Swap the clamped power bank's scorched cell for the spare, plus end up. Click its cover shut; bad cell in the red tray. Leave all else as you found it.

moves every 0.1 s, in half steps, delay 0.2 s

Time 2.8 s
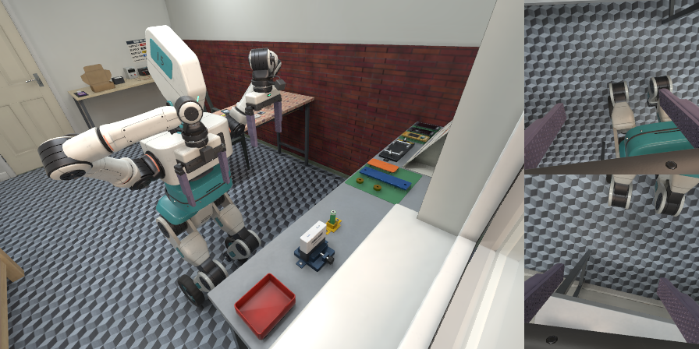C534 R452622400500600500564500576128e384567370 L498605455500600500436500424128e505556528

hold
B504500501
B514500502
B529500504
B542500507
B551500509
B557501510
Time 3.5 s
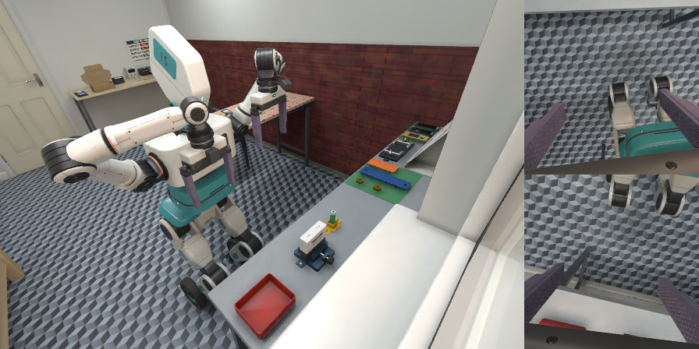C534 R461622393500600499564500577128e394567362 L507605449501600500437500423128e513556522

B560501510
B558501509
B553500508
B544500507
B533500506
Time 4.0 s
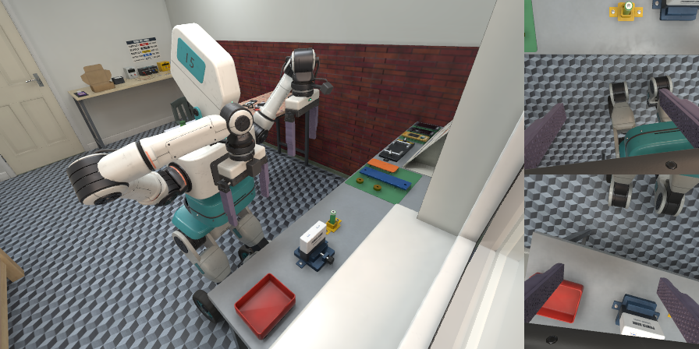C534 R489622375500600500561500579128e423567342 L533605432500600500439500420128e536556505

B520500504
hold
hold
R493500494500512500460 L494504490 B500500500
R492504484500524500460 L494514474500502500500
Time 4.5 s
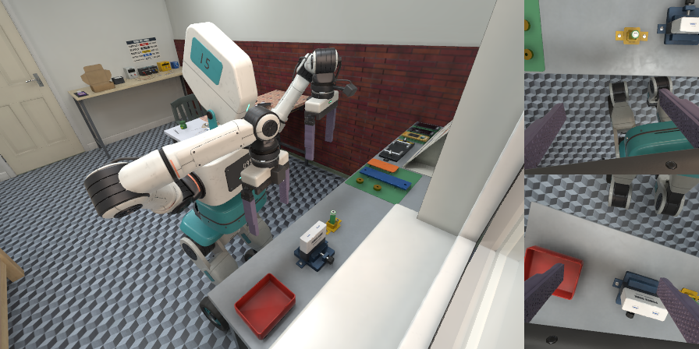C534 R498622370500600500560500580128e432567336 L541605428500600500440500420128e543556501

R491508475500530500460 L490526446500504500500
R488506474500534500500 L484534428500506500500
R486506474500536500460 L479540415500508500500e496496423
R486508474500536500460 L479544409500510500500e491500416
R487506476500536500460 L477546406498508500500e492508414
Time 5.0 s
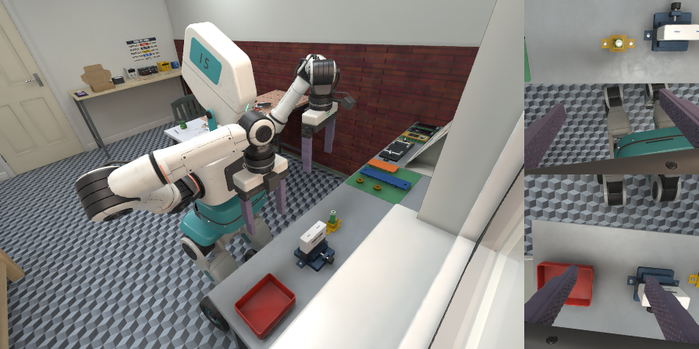C534 R495623364500600500580500560088e427568334 L538613412500600501437501422128e543556486

R487506476500536500460 L478546404498508500500e490514411
R488506474500536500460 L478544404498508500500e486520410
R486506474500536500479 L477544406498508500500e482526411
R486506474500536502500 L480542413498508500500e481530417
R488506474498536501500 L484538422498508500500e480530427
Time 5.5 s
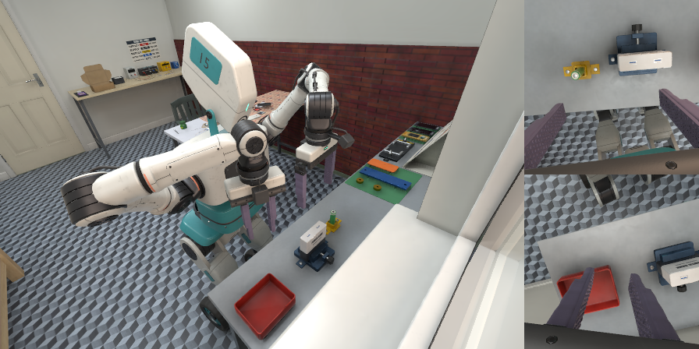C534 R492625357500600500596500529048e421570333 L531625386500600501431501428128e540560460

R488506474498536500500 L487528441e483524449
R487506476500534500500 L492516463498502500500e489516471
R487504476500534500500e481502502 L498506483
R488506474500536500500 L501502496
R488506474500536500500
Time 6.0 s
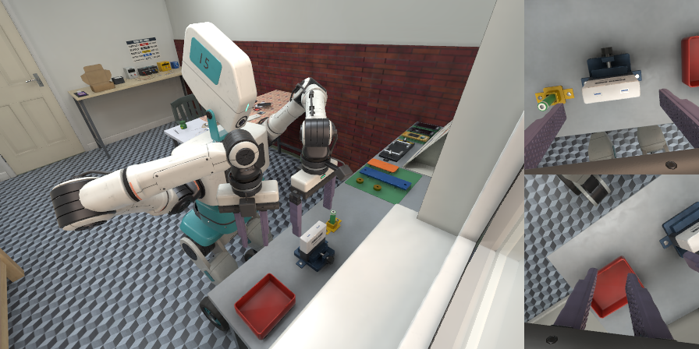C534 R488627350500600500600500495040e416571333 L528632373500600501428501431128e535566447

R488506474500536500500e489520487
R488506474500536500500
R486508474500536500500
R485506476498536501500
R487506476500536502500
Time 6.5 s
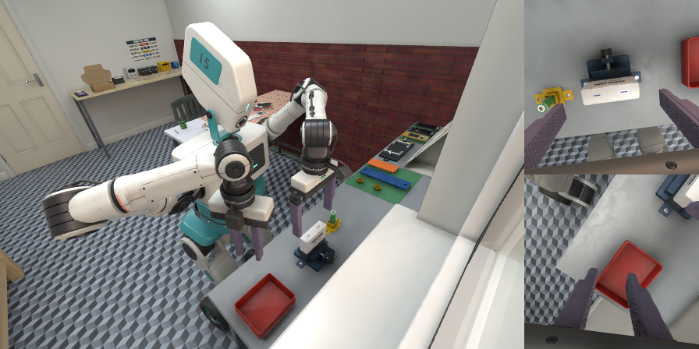C534 R484628343500600500592500461040e411575330 L528632373500600500428500431128e536566447

R488506474500536500500e488522489
R486506474500534500500
R489506479500532500500
R492504482498526500500
R495502488498514500500
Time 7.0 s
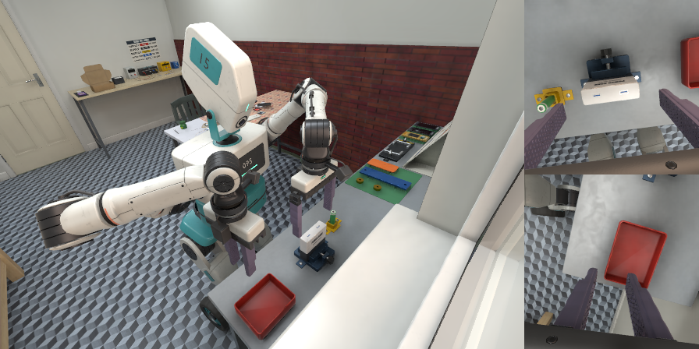C534 R481630336500600500574500433040e408579329 L528632373500600500428500431128e536566448

hold
hold
hold
L500512500500500500486
L500528500
L502546500500502500500
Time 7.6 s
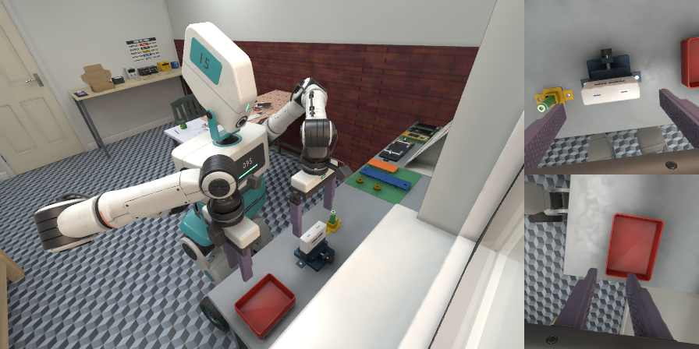C534 R480630335500600500569500428040e407580329 L528632373501600500428500431128e536566447

L502556500
L502558500e511512498
L500552500e507508498
L500542502e507508498
L500532500
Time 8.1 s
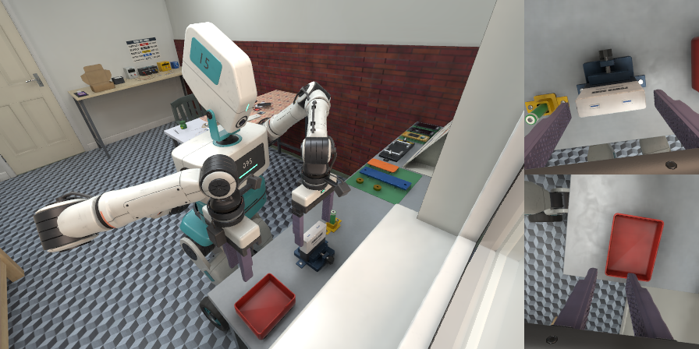C534 R480630335500600500570500428040e407579329 L529645373501600500427501431114e539570447

L500516500
hold
hold
hold
L500500500500500500460
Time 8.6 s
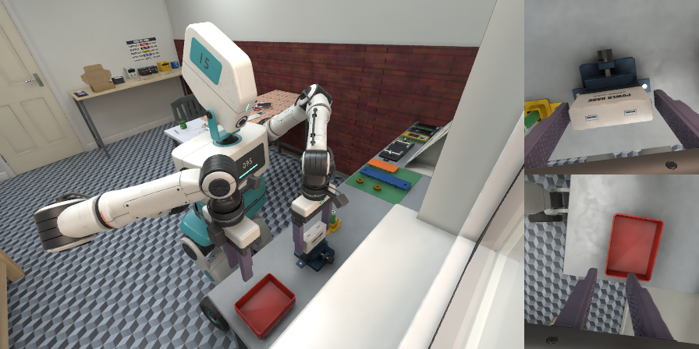C534 R480630335500600500570500428040e407579329 L528651373501600500427500431114e540571446

L500500500500500500460
L500500500500500500460
hold
L500500500500500500460
L500500498500500500490
L500500498500500500490
L500500500500500500490
hold
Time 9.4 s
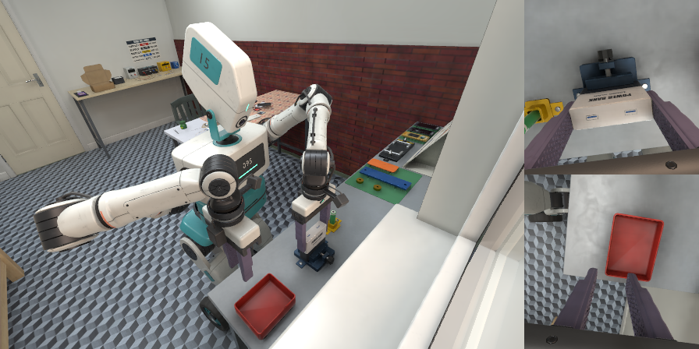C534 R480630335500600500570500428040e407579329 L529651373501600500427501431094e540571446

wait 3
L498492500
L498480501
L498464501
L500454502
L503440505e487480511
L510432511
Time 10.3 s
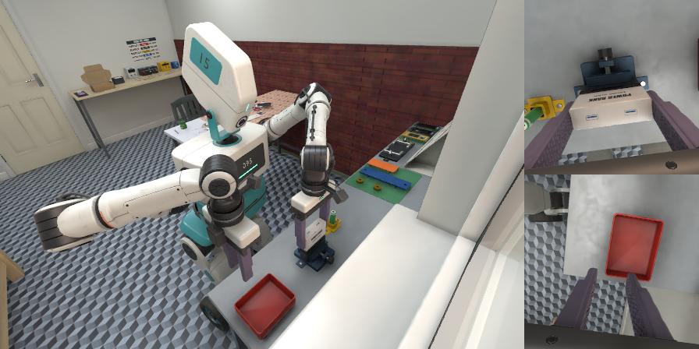C534 R480630335500600500570500428040e407579329 L528645373501600500427500431094e539569447

L527448525
R502500500 L544472541
R510502509 L560488558500500500500e533488559
R522504520 L570496570e537490570
R543508535 L575498575e540496573
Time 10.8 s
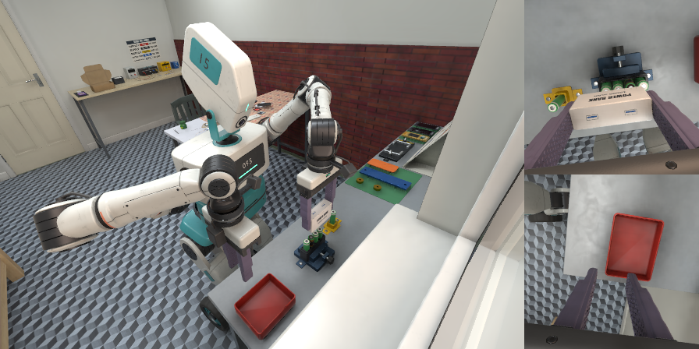C534 R480630335500600500570500428040e408579329 L535633380500600500427500431094e543564457

R564510550500502500500 L575498573e539502571
R576512559 L575500573e533506570
R581514565 L575500573e529508569
R583514567 L575498573e525512568
R585512568 L575498573e522514565
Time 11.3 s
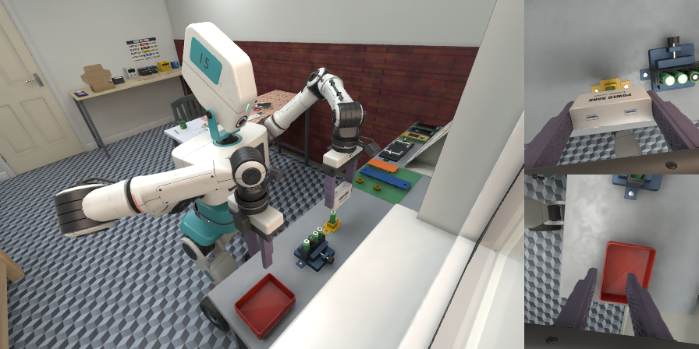C534 R496633347499600499569500428040e425570332 L556632401500600500427500431094e553565478

R585514568 L575500573e518516562
R583514565 L573498573e517518559
R578512562502500499500 L575498573e513520557
R569510556 L573498573e510518552
R552508539 L568498568e508518543
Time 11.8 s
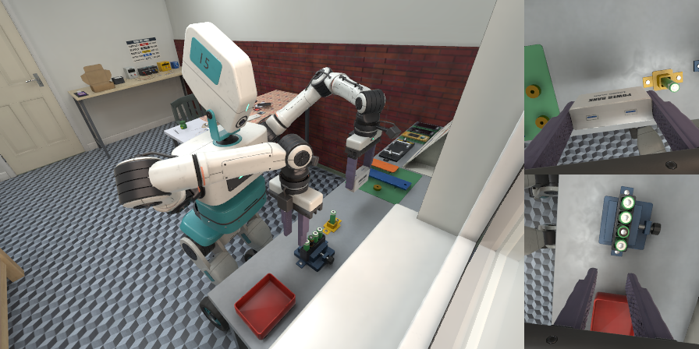C534 R518637365499600499569500428040e450566342 L577632421500600499427500431094e558570495

R531506524 L562498560e506516534
R514504511 L545500544
L526498527
L512498511
hold
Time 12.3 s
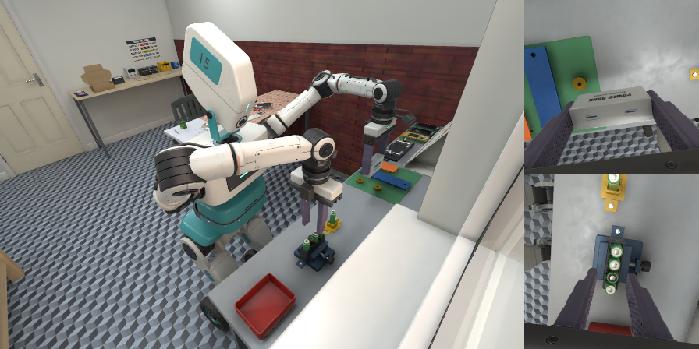C534 R528639373499600500569500428040e459566347 L593632436500600500427500431093e560574504

hold
hold
R499506498
R495516495 L500500500
R491530494
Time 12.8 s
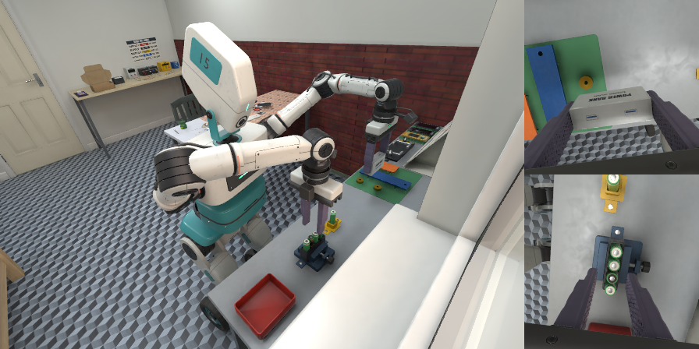C534 R528639373500600500569500428040e458566346 L594632437501600500427501431093e560574504

R490540491
R493540494
R497536497
R499528498
R498520500
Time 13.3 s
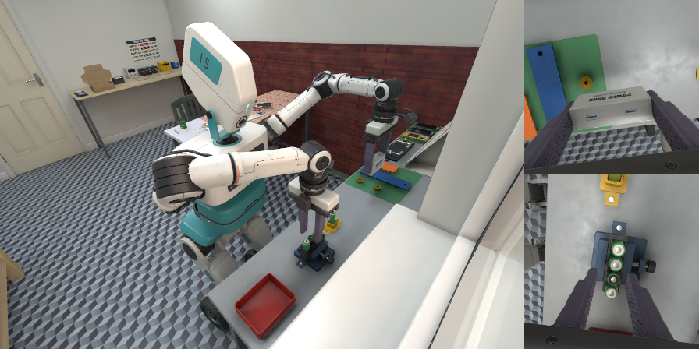C534 R526648372500600500569500428040e458569343 L594632437501600500427501431093e560574504

R500510500
R500504500
hold
hold
R500500500500500500460
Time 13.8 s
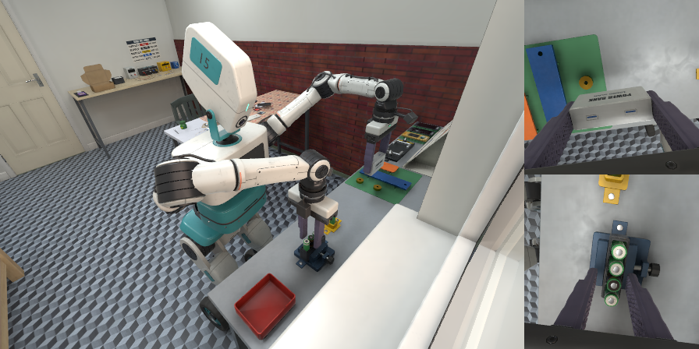C534 R526651371500600500569500428040e459570342 L594632437501600500427501431093e560574504

hold
hold
hold
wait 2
R497498503
R497488503
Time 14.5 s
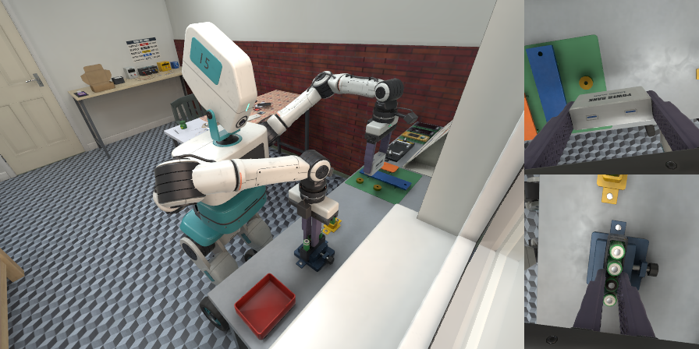C534 R527651371500600500569500428017e459570342 L594632437501600500427501431093e560574504

R497474503
R497454503
R497436503e488478516
R497426503
R496426501
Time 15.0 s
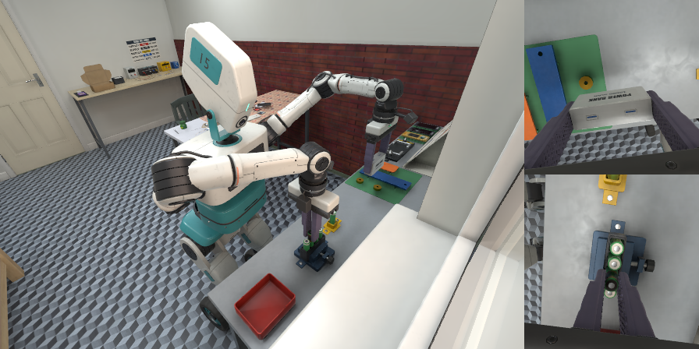C534 R527642371500600500569500427017e457567344 L594632437501600500427501431093e560574504

R491440487
R479460475
R463482456
R450498441e444504468
R441506430e435508464
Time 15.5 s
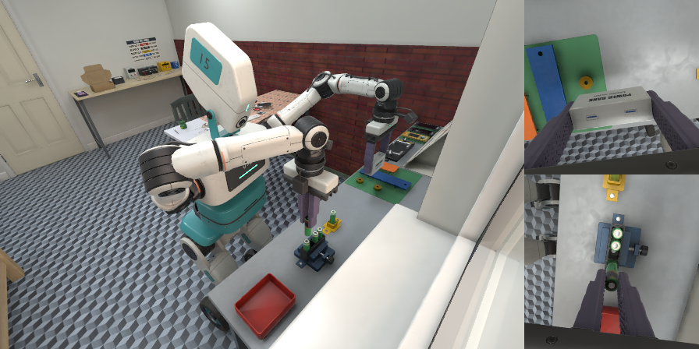C534 R522629366500600500569500428017e450565343 L594632437501600500427501431093e560574504

R437508427e431516461
R436510425e431522463
R436512425e432526467
R439522430e437532471
R444532435e442534474
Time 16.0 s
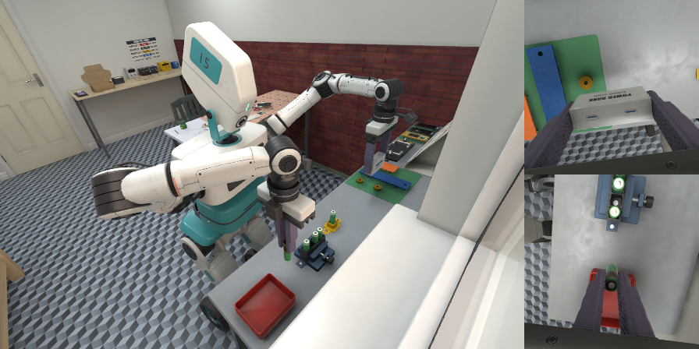C534 R505631346500600501569500428017e431570333 L594632437501600500427501431094e560574504

R453542446
R463546456
R476538472
R487524485
R494512492
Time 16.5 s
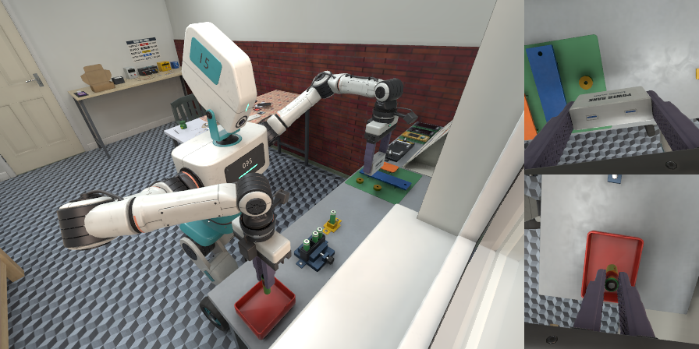C534 R493642333500600501569501428017e418579327 L594632437501600500427501431093e560574504

hold
hold
hold
R500506502
R500516502
R500532500
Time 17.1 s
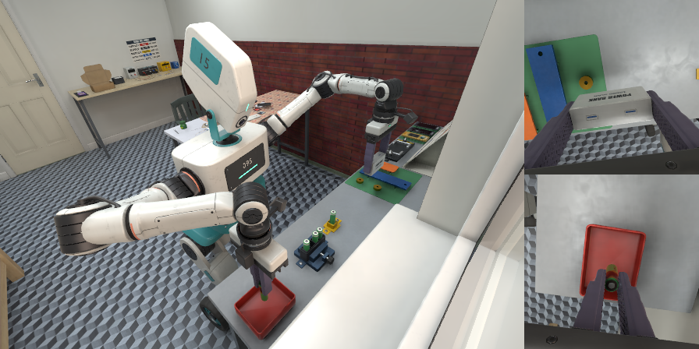C534 R492644332500600500569500428017e417580326 L594632437501600500427501431093e560574504

R498540500
R498538501e497526487
R498530501e498524489
R498522500
R500514500
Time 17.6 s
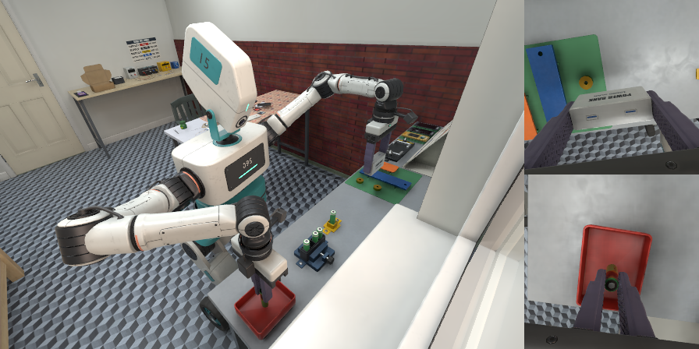C534 R492653332500600500569501428017e417585324 L594632437501600500427501431093e560574504

hold
hold
R500502500500500500523
hold
hold
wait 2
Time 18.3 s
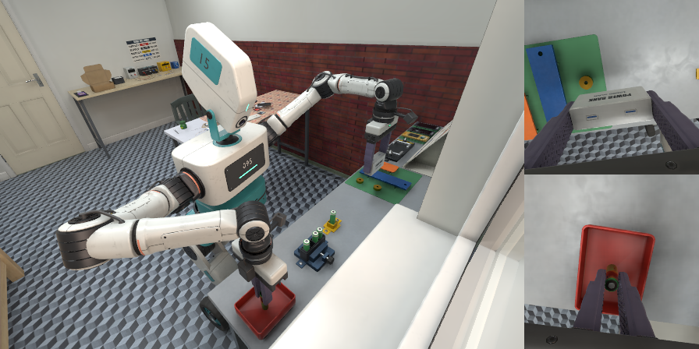C534 R491655332500600500569500428020e417586323 L594632437501600500427501431093e560574504

hold
R500496500
R500486500
R500470500
R502446500
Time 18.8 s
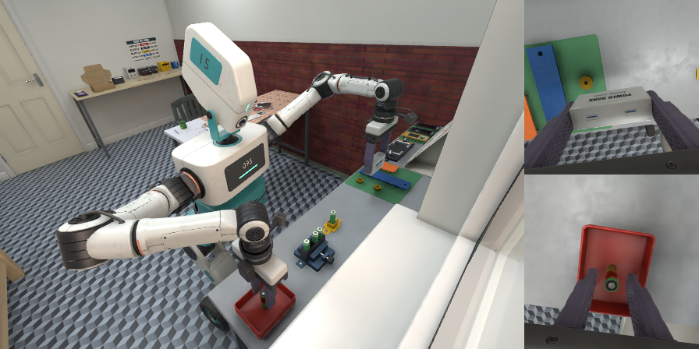C534 R492654332500600500569500428040e417586324 L594632437501600500427501431093e560574504

R503430505
R514432518
R527448533
R547470554e551460520
R561490570e566460524
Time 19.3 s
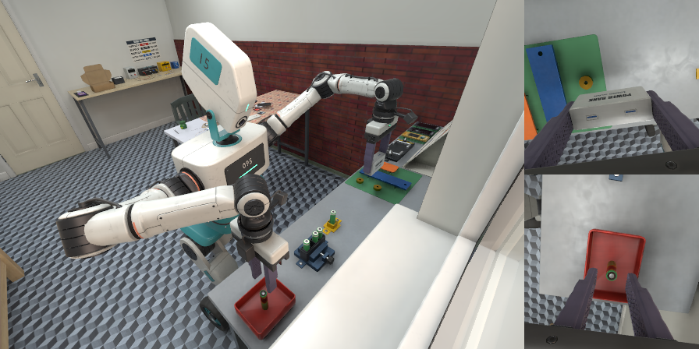C534 R495638336500600500569500428040e421579326 L593632437501600500427501431093e560574504

R567500580e574466528
R569502582
R569502582
R569502582
R571502583e578482545
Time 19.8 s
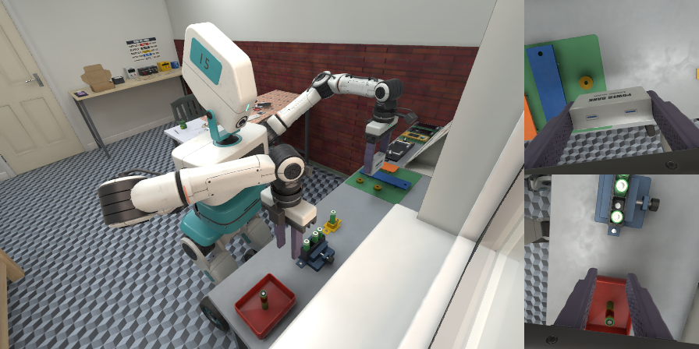C534 R513637357499600500569500428040e442570335 L594632437501600500427501431093e560574504

R571502583
R569502582
R569504580
R569506580
R567510580e571506566
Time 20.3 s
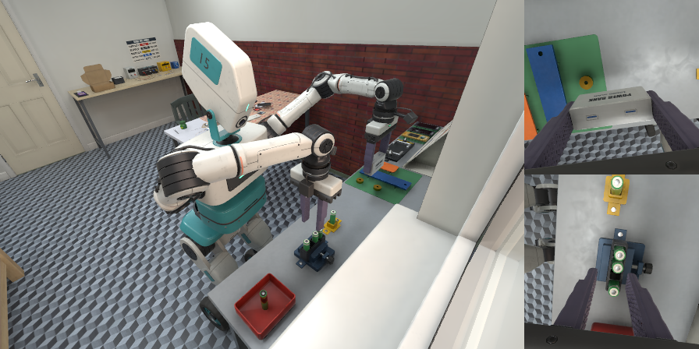C534 R532638379499600500569500428040e464568349 L594632437501600500427501431093e560574504

R564514575e562510566
R558516567
R542512549
R524508528
R512504511
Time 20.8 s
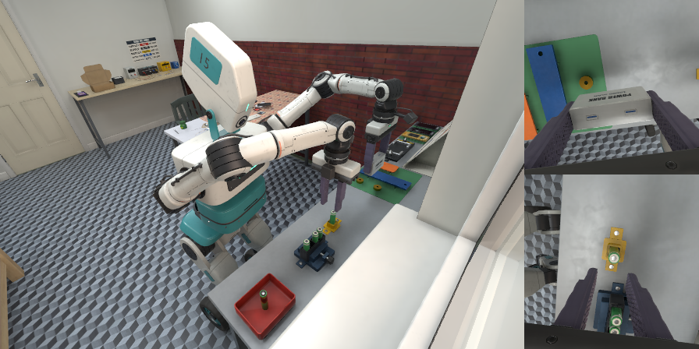C534 R548641398499600500569500428040e481572366 L594632437501600500427501431093e560574504

R503500503
hold
hold
hold
hold
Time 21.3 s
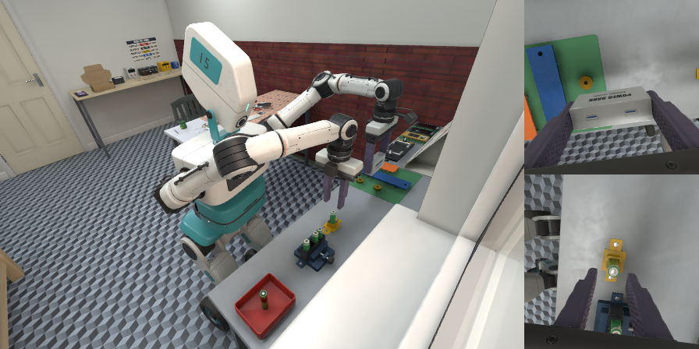C534 R549641400500600500569500428040e482573367 L594632437501600500427501431094e560574504

R500508500
R500520500
R500532500
R500540500
R498542500
R498538500
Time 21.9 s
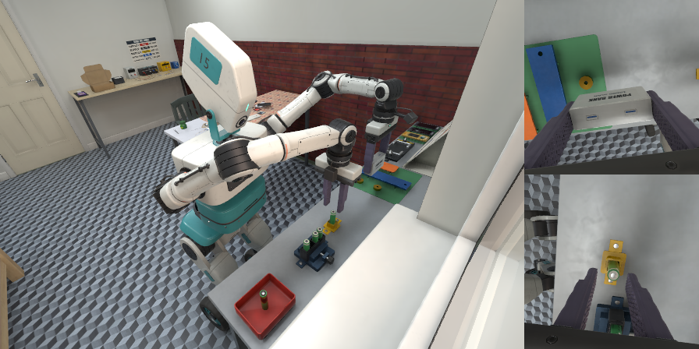C534 R549648400500600500569500428040e483575366 L594632437501600500427501431094e560574504

R500530500
R500520500
R500510500
hold
hold
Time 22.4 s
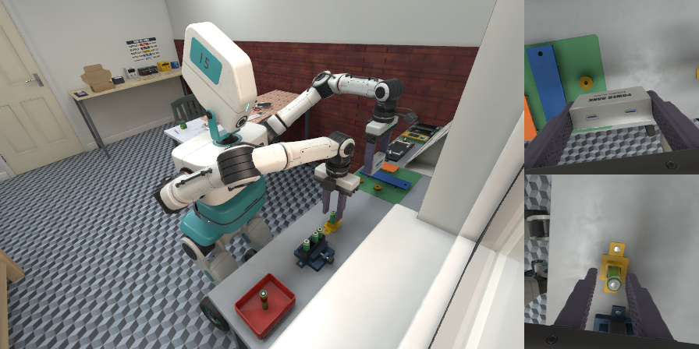C534 R549655400500600500569500428040e484577364 L594632437501600500427501431094e560574504

hold
R500500500500500500460
hold
hold
hold
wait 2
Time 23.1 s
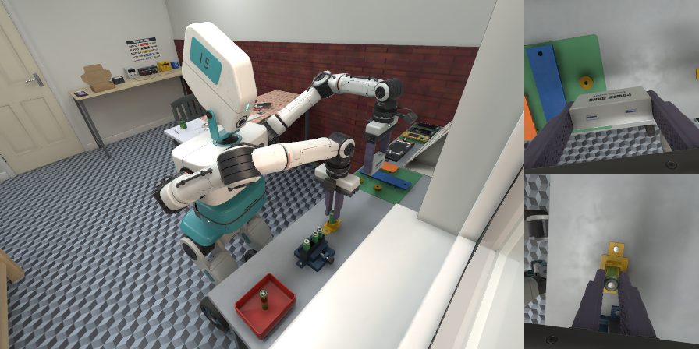C534 R550655400500600500569500428017e484577364 L594632437501600500427501431094e560574504

R497494503
R497484503
R498464501
R498444501
R494430499e485474511
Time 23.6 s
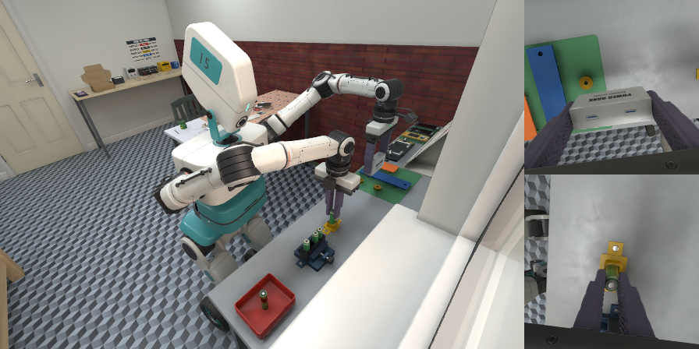C534 R550651400500600499569499428017e483576365 L594632437501600500427501431094e560574504

R491426487e480470507
R479430475
R467442457
R454462442
R446480432
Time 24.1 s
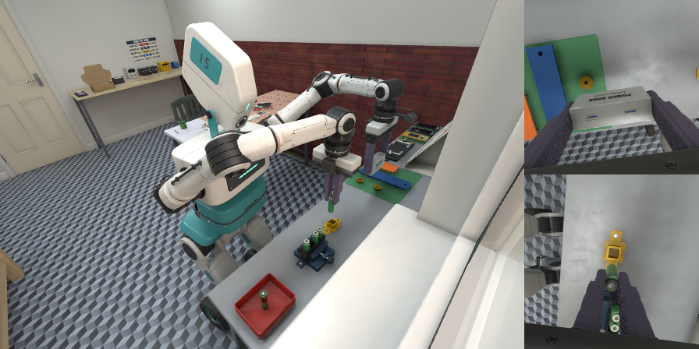C534 R545633394500600500569500428017e476568363 L594632437501600500427501431094e560574504

R442490426
R441496428e437492446
R449502436e444496458
R460508451
R475514467
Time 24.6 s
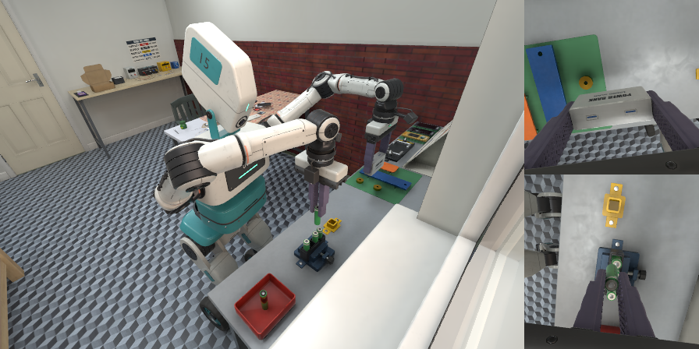C534 R530630376501600500569500428017e460566348 L593632437501600500427501431094e560574504

R488520483
R495518495 L500500500
hold
hold
hold
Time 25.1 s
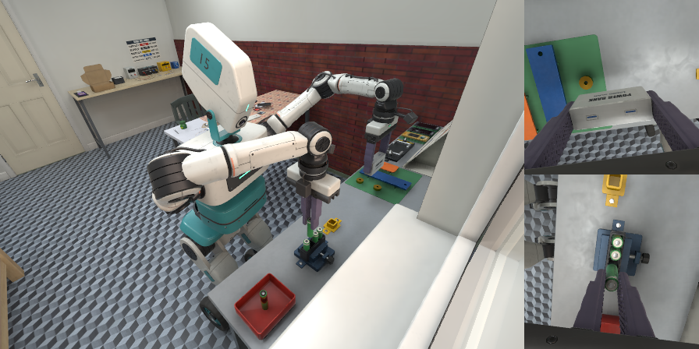C534 R526634371500600500569500428017e456568344 L594632437501600500427501431094e560574504

R502502500
R504506499
R505510497
R502510499
R500510500
R500510500
R500510498
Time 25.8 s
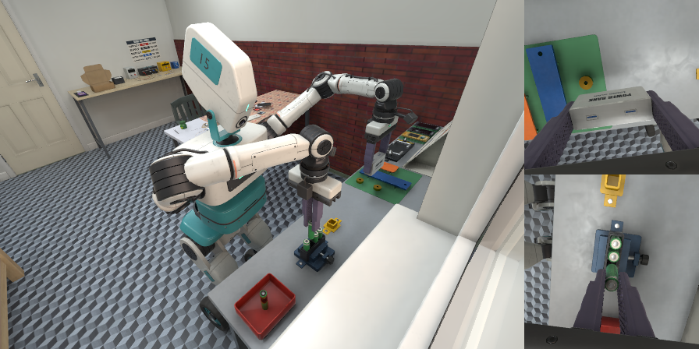C534 R527636371500600500569500428017e457568343 L594632437501600500427501431094e560574504

R500510500
R500510500
R500510500
R500510500
R500510500
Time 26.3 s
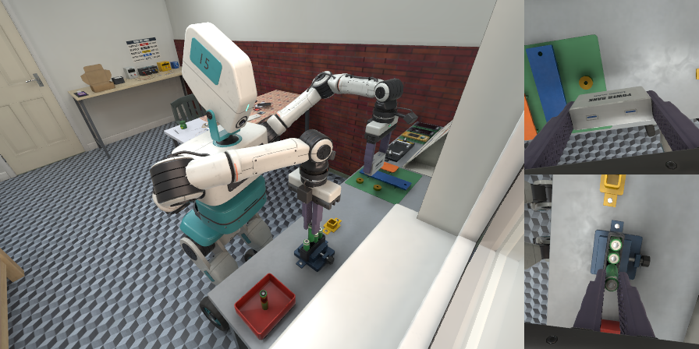C534 R527639371500600500569500428017e457569343 L594632437501600500427501431094e560574504

R500510500
R500510500
R500510500
R500510500
R500510500
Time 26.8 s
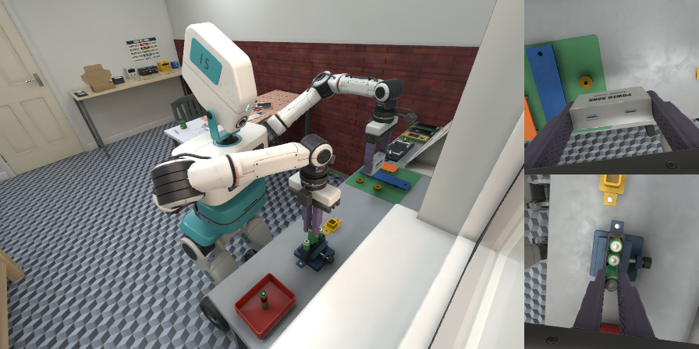C534 R527642371500600500569500428017e458570342 L594632437501600500427501431094e560574504

R500510500
R500510500
R500510500
R500510500
R500512500
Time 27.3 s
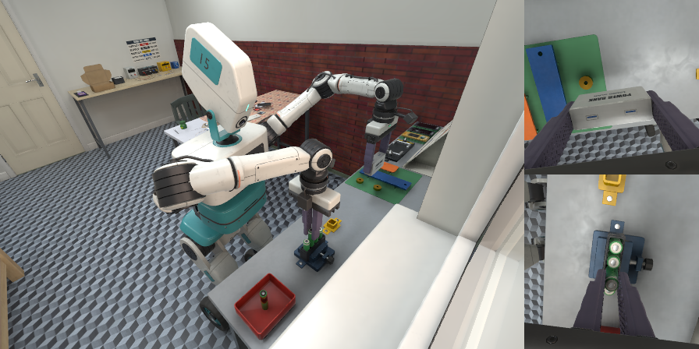C534 R527645371500600500569500428017e458571341 L594632437501600500427501431094e560574504

R500512500
R500510500
R500508500
R500510500
R500510500e500496502
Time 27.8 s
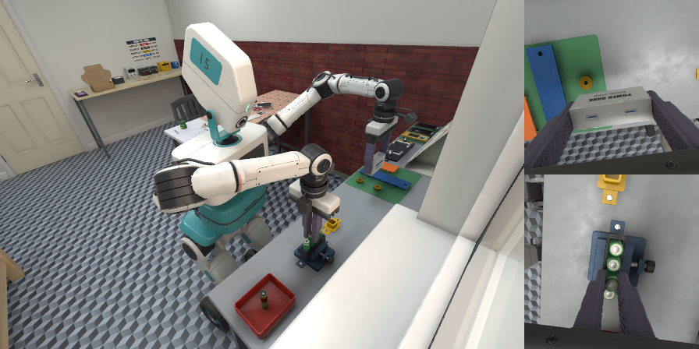C534 R527648371500600500569500428017e459572341 L594632437501600500427501431094e560574504

R500510500
R500510502
R500510500
R500508500
hold
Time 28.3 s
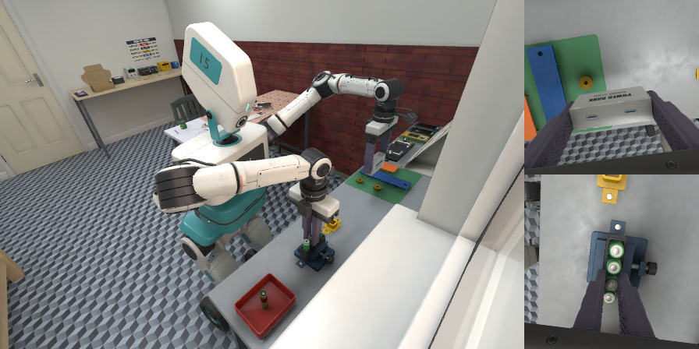C534 R527651371500600500569500428017e459573341 L594632437501600500427501431094e560574504

R500502500
hold
hold
R500502500500500500523
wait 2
R500500500
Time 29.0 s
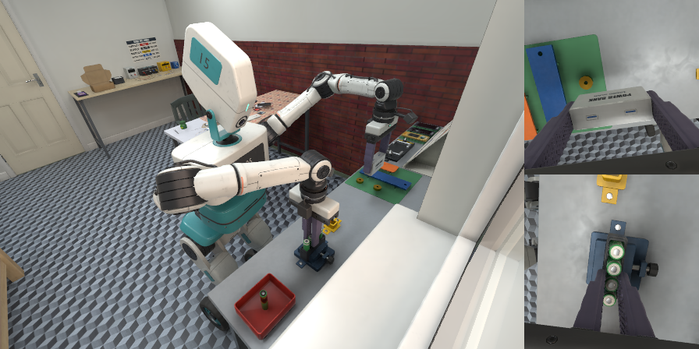C534 R527652371500600500569500428031e459573341 L593632437501600500427501431094e560574504

R500496500
R500486500
R500470500 L497500497
R500448500 L488500489
R495432497 L475500476
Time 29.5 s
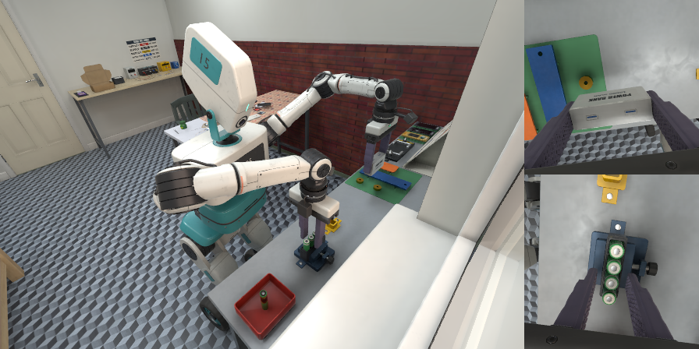C534 R527648371500600500569500428040e459572341 L593632437501600500427501431093e560574504

R484432488 L457498457
R469444474 L442498443e490480465
R448464459e443488480 L430500432e486476456
R432480449 L425500427e487478450
R426490441 L423500426e486480445
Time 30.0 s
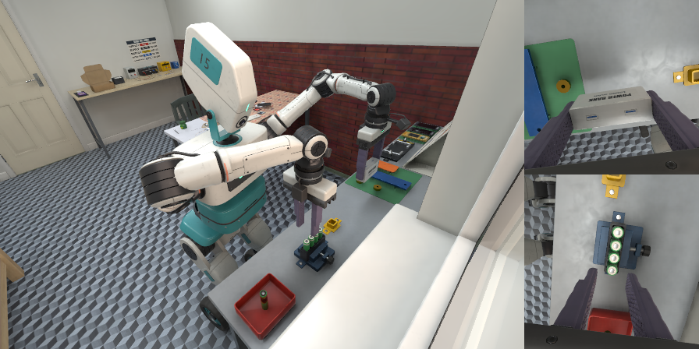C534 R520633366500600500569500428040e450568340 L581632424501600500427501431094e558570496

R422496438 L425500425e483482441
R422496440 L425500425e480484438
R420496438 L425500427e477486435
R422496438 L423500426e475488432
R424496441 L424500424e472490429
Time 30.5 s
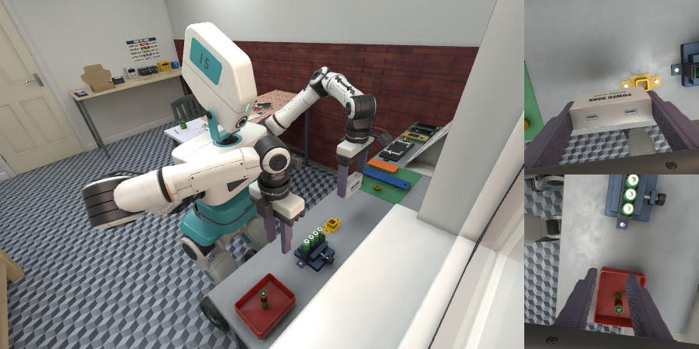C534 R499631349500600500569500428040e426573331 L560632404501600501427501431094e553565478

R429496444 L425500425e468494429
R439498453 L425500427e463498430
R458498467 L425498427e458502428
R478498482 L430502430e457506432
R491498494 L442508443
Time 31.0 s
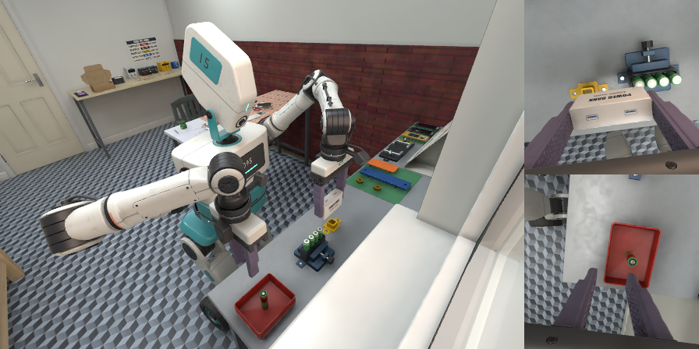C534 R481630336500600501569500428040e409581327 L538632383501600501427501431093e543564458

R499500498 L456518459
R500500500 L477532476
L492546490
L499552498
L500550500e507508498
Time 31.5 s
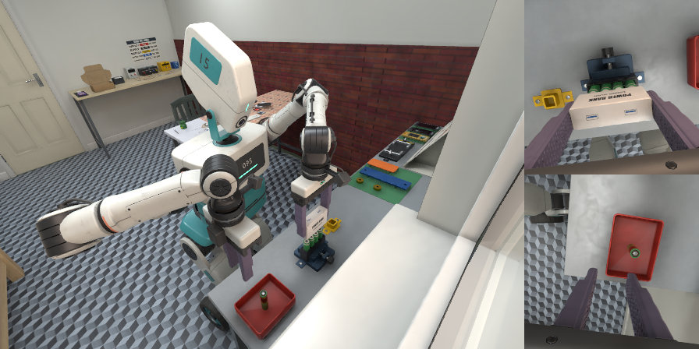C534 R480630335500600500569500428040e408582327 L528639373501600500427501431093e538568448

L500540500
L500528500
L500514500
hold
hold
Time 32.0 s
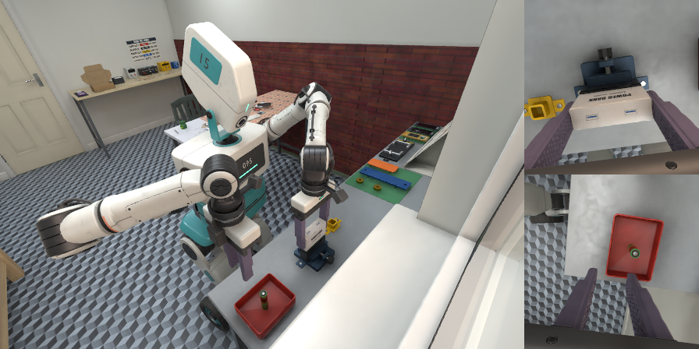C534 R480630335500600500569500428040e408582327 L528648373501600500427501431093e539570447

L500500500
L502506500
L502510499
L502510499
L502510500
L500510502
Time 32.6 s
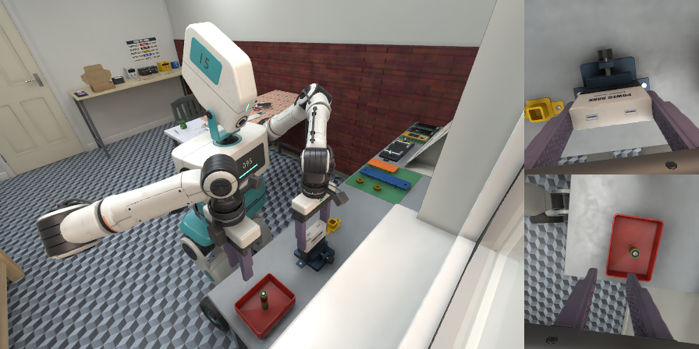C534 R480630335500600500569500428040e408582327 L529650373501600500427501431093e540571446

L500512500
L500518500
L500522500
L500526500
L500532500
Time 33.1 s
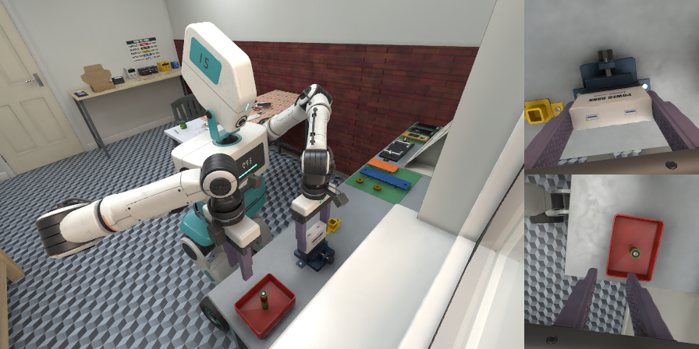C534 R480630335500600500569500428040e408582327 L529651373501600500427500431093e540571446

L502502499
hold
L500502500
hold
hold
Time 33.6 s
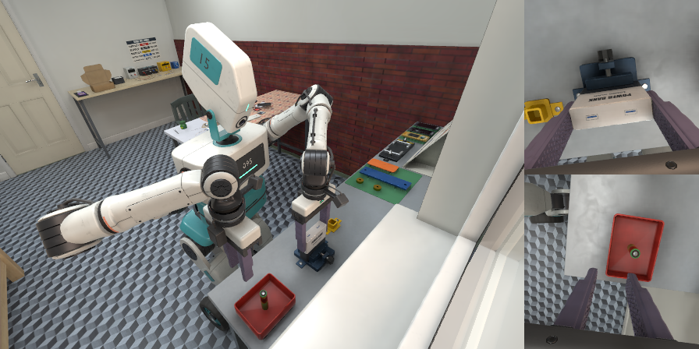C534 R480630335500600500569500428040e408582327 L529651373501600500427500431093e541571446

hold
L500500500
L500498500
hold
hold
L500498500500500500527
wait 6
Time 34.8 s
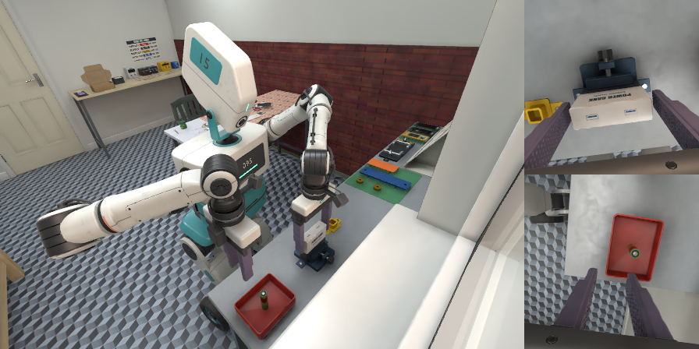C534 R480630335500600500569500428040e408582327 L529651373501600500427500431120e541571446

hold
L500494500
L500482500
L500462500
L500440500
L500428508e485474513
L501426521e486468523
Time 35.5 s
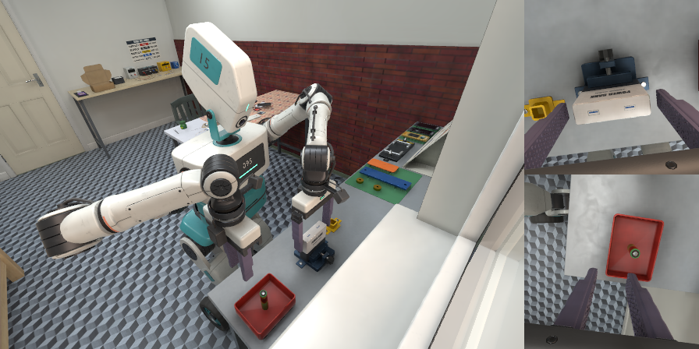C534 R480630335500600500569500428040e408582327 L529644373501600500427500431120e539569447

L501436537
L503452556
L503468558
L500478543
L499490522
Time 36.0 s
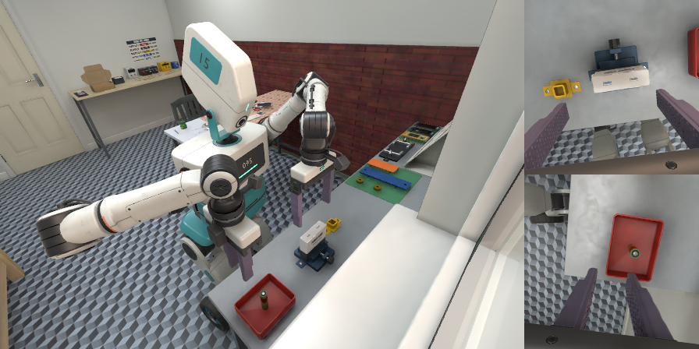C534 R480630335500600500569500428040e408582327 L529628383501600499427500431120e540561459

L500496508
hold
hold
L500502500
hold
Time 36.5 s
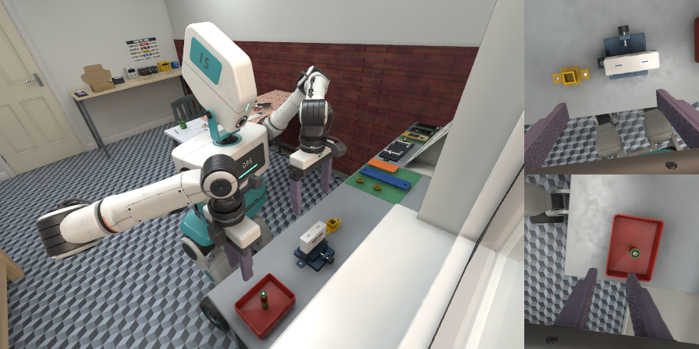C534 R480630335500600500569500428040e408582327 L529625387501600500427500431120e541560462

hold
hold
hold
hold
hold
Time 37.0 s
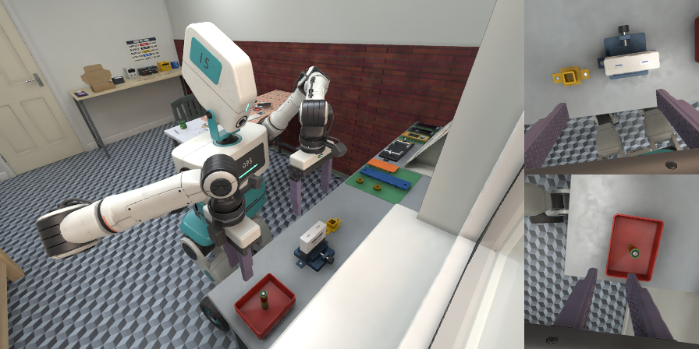C534 R480630335500600500569500428040e408582327 L529626387501600500427500431120e541560462

hold
hold
hold
hold
hold
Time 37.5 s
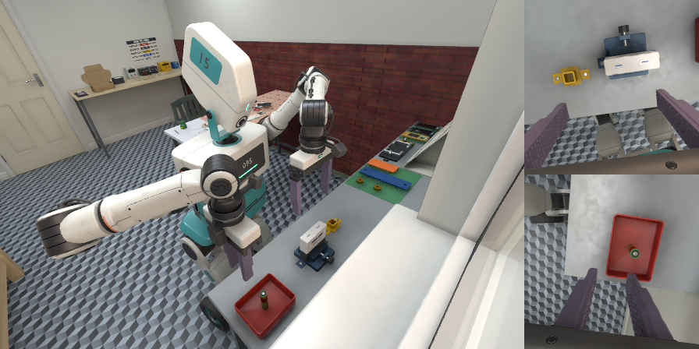C534 R480630335500600500569500428040e408582327 L529626387501600500427500431120e541560462

done
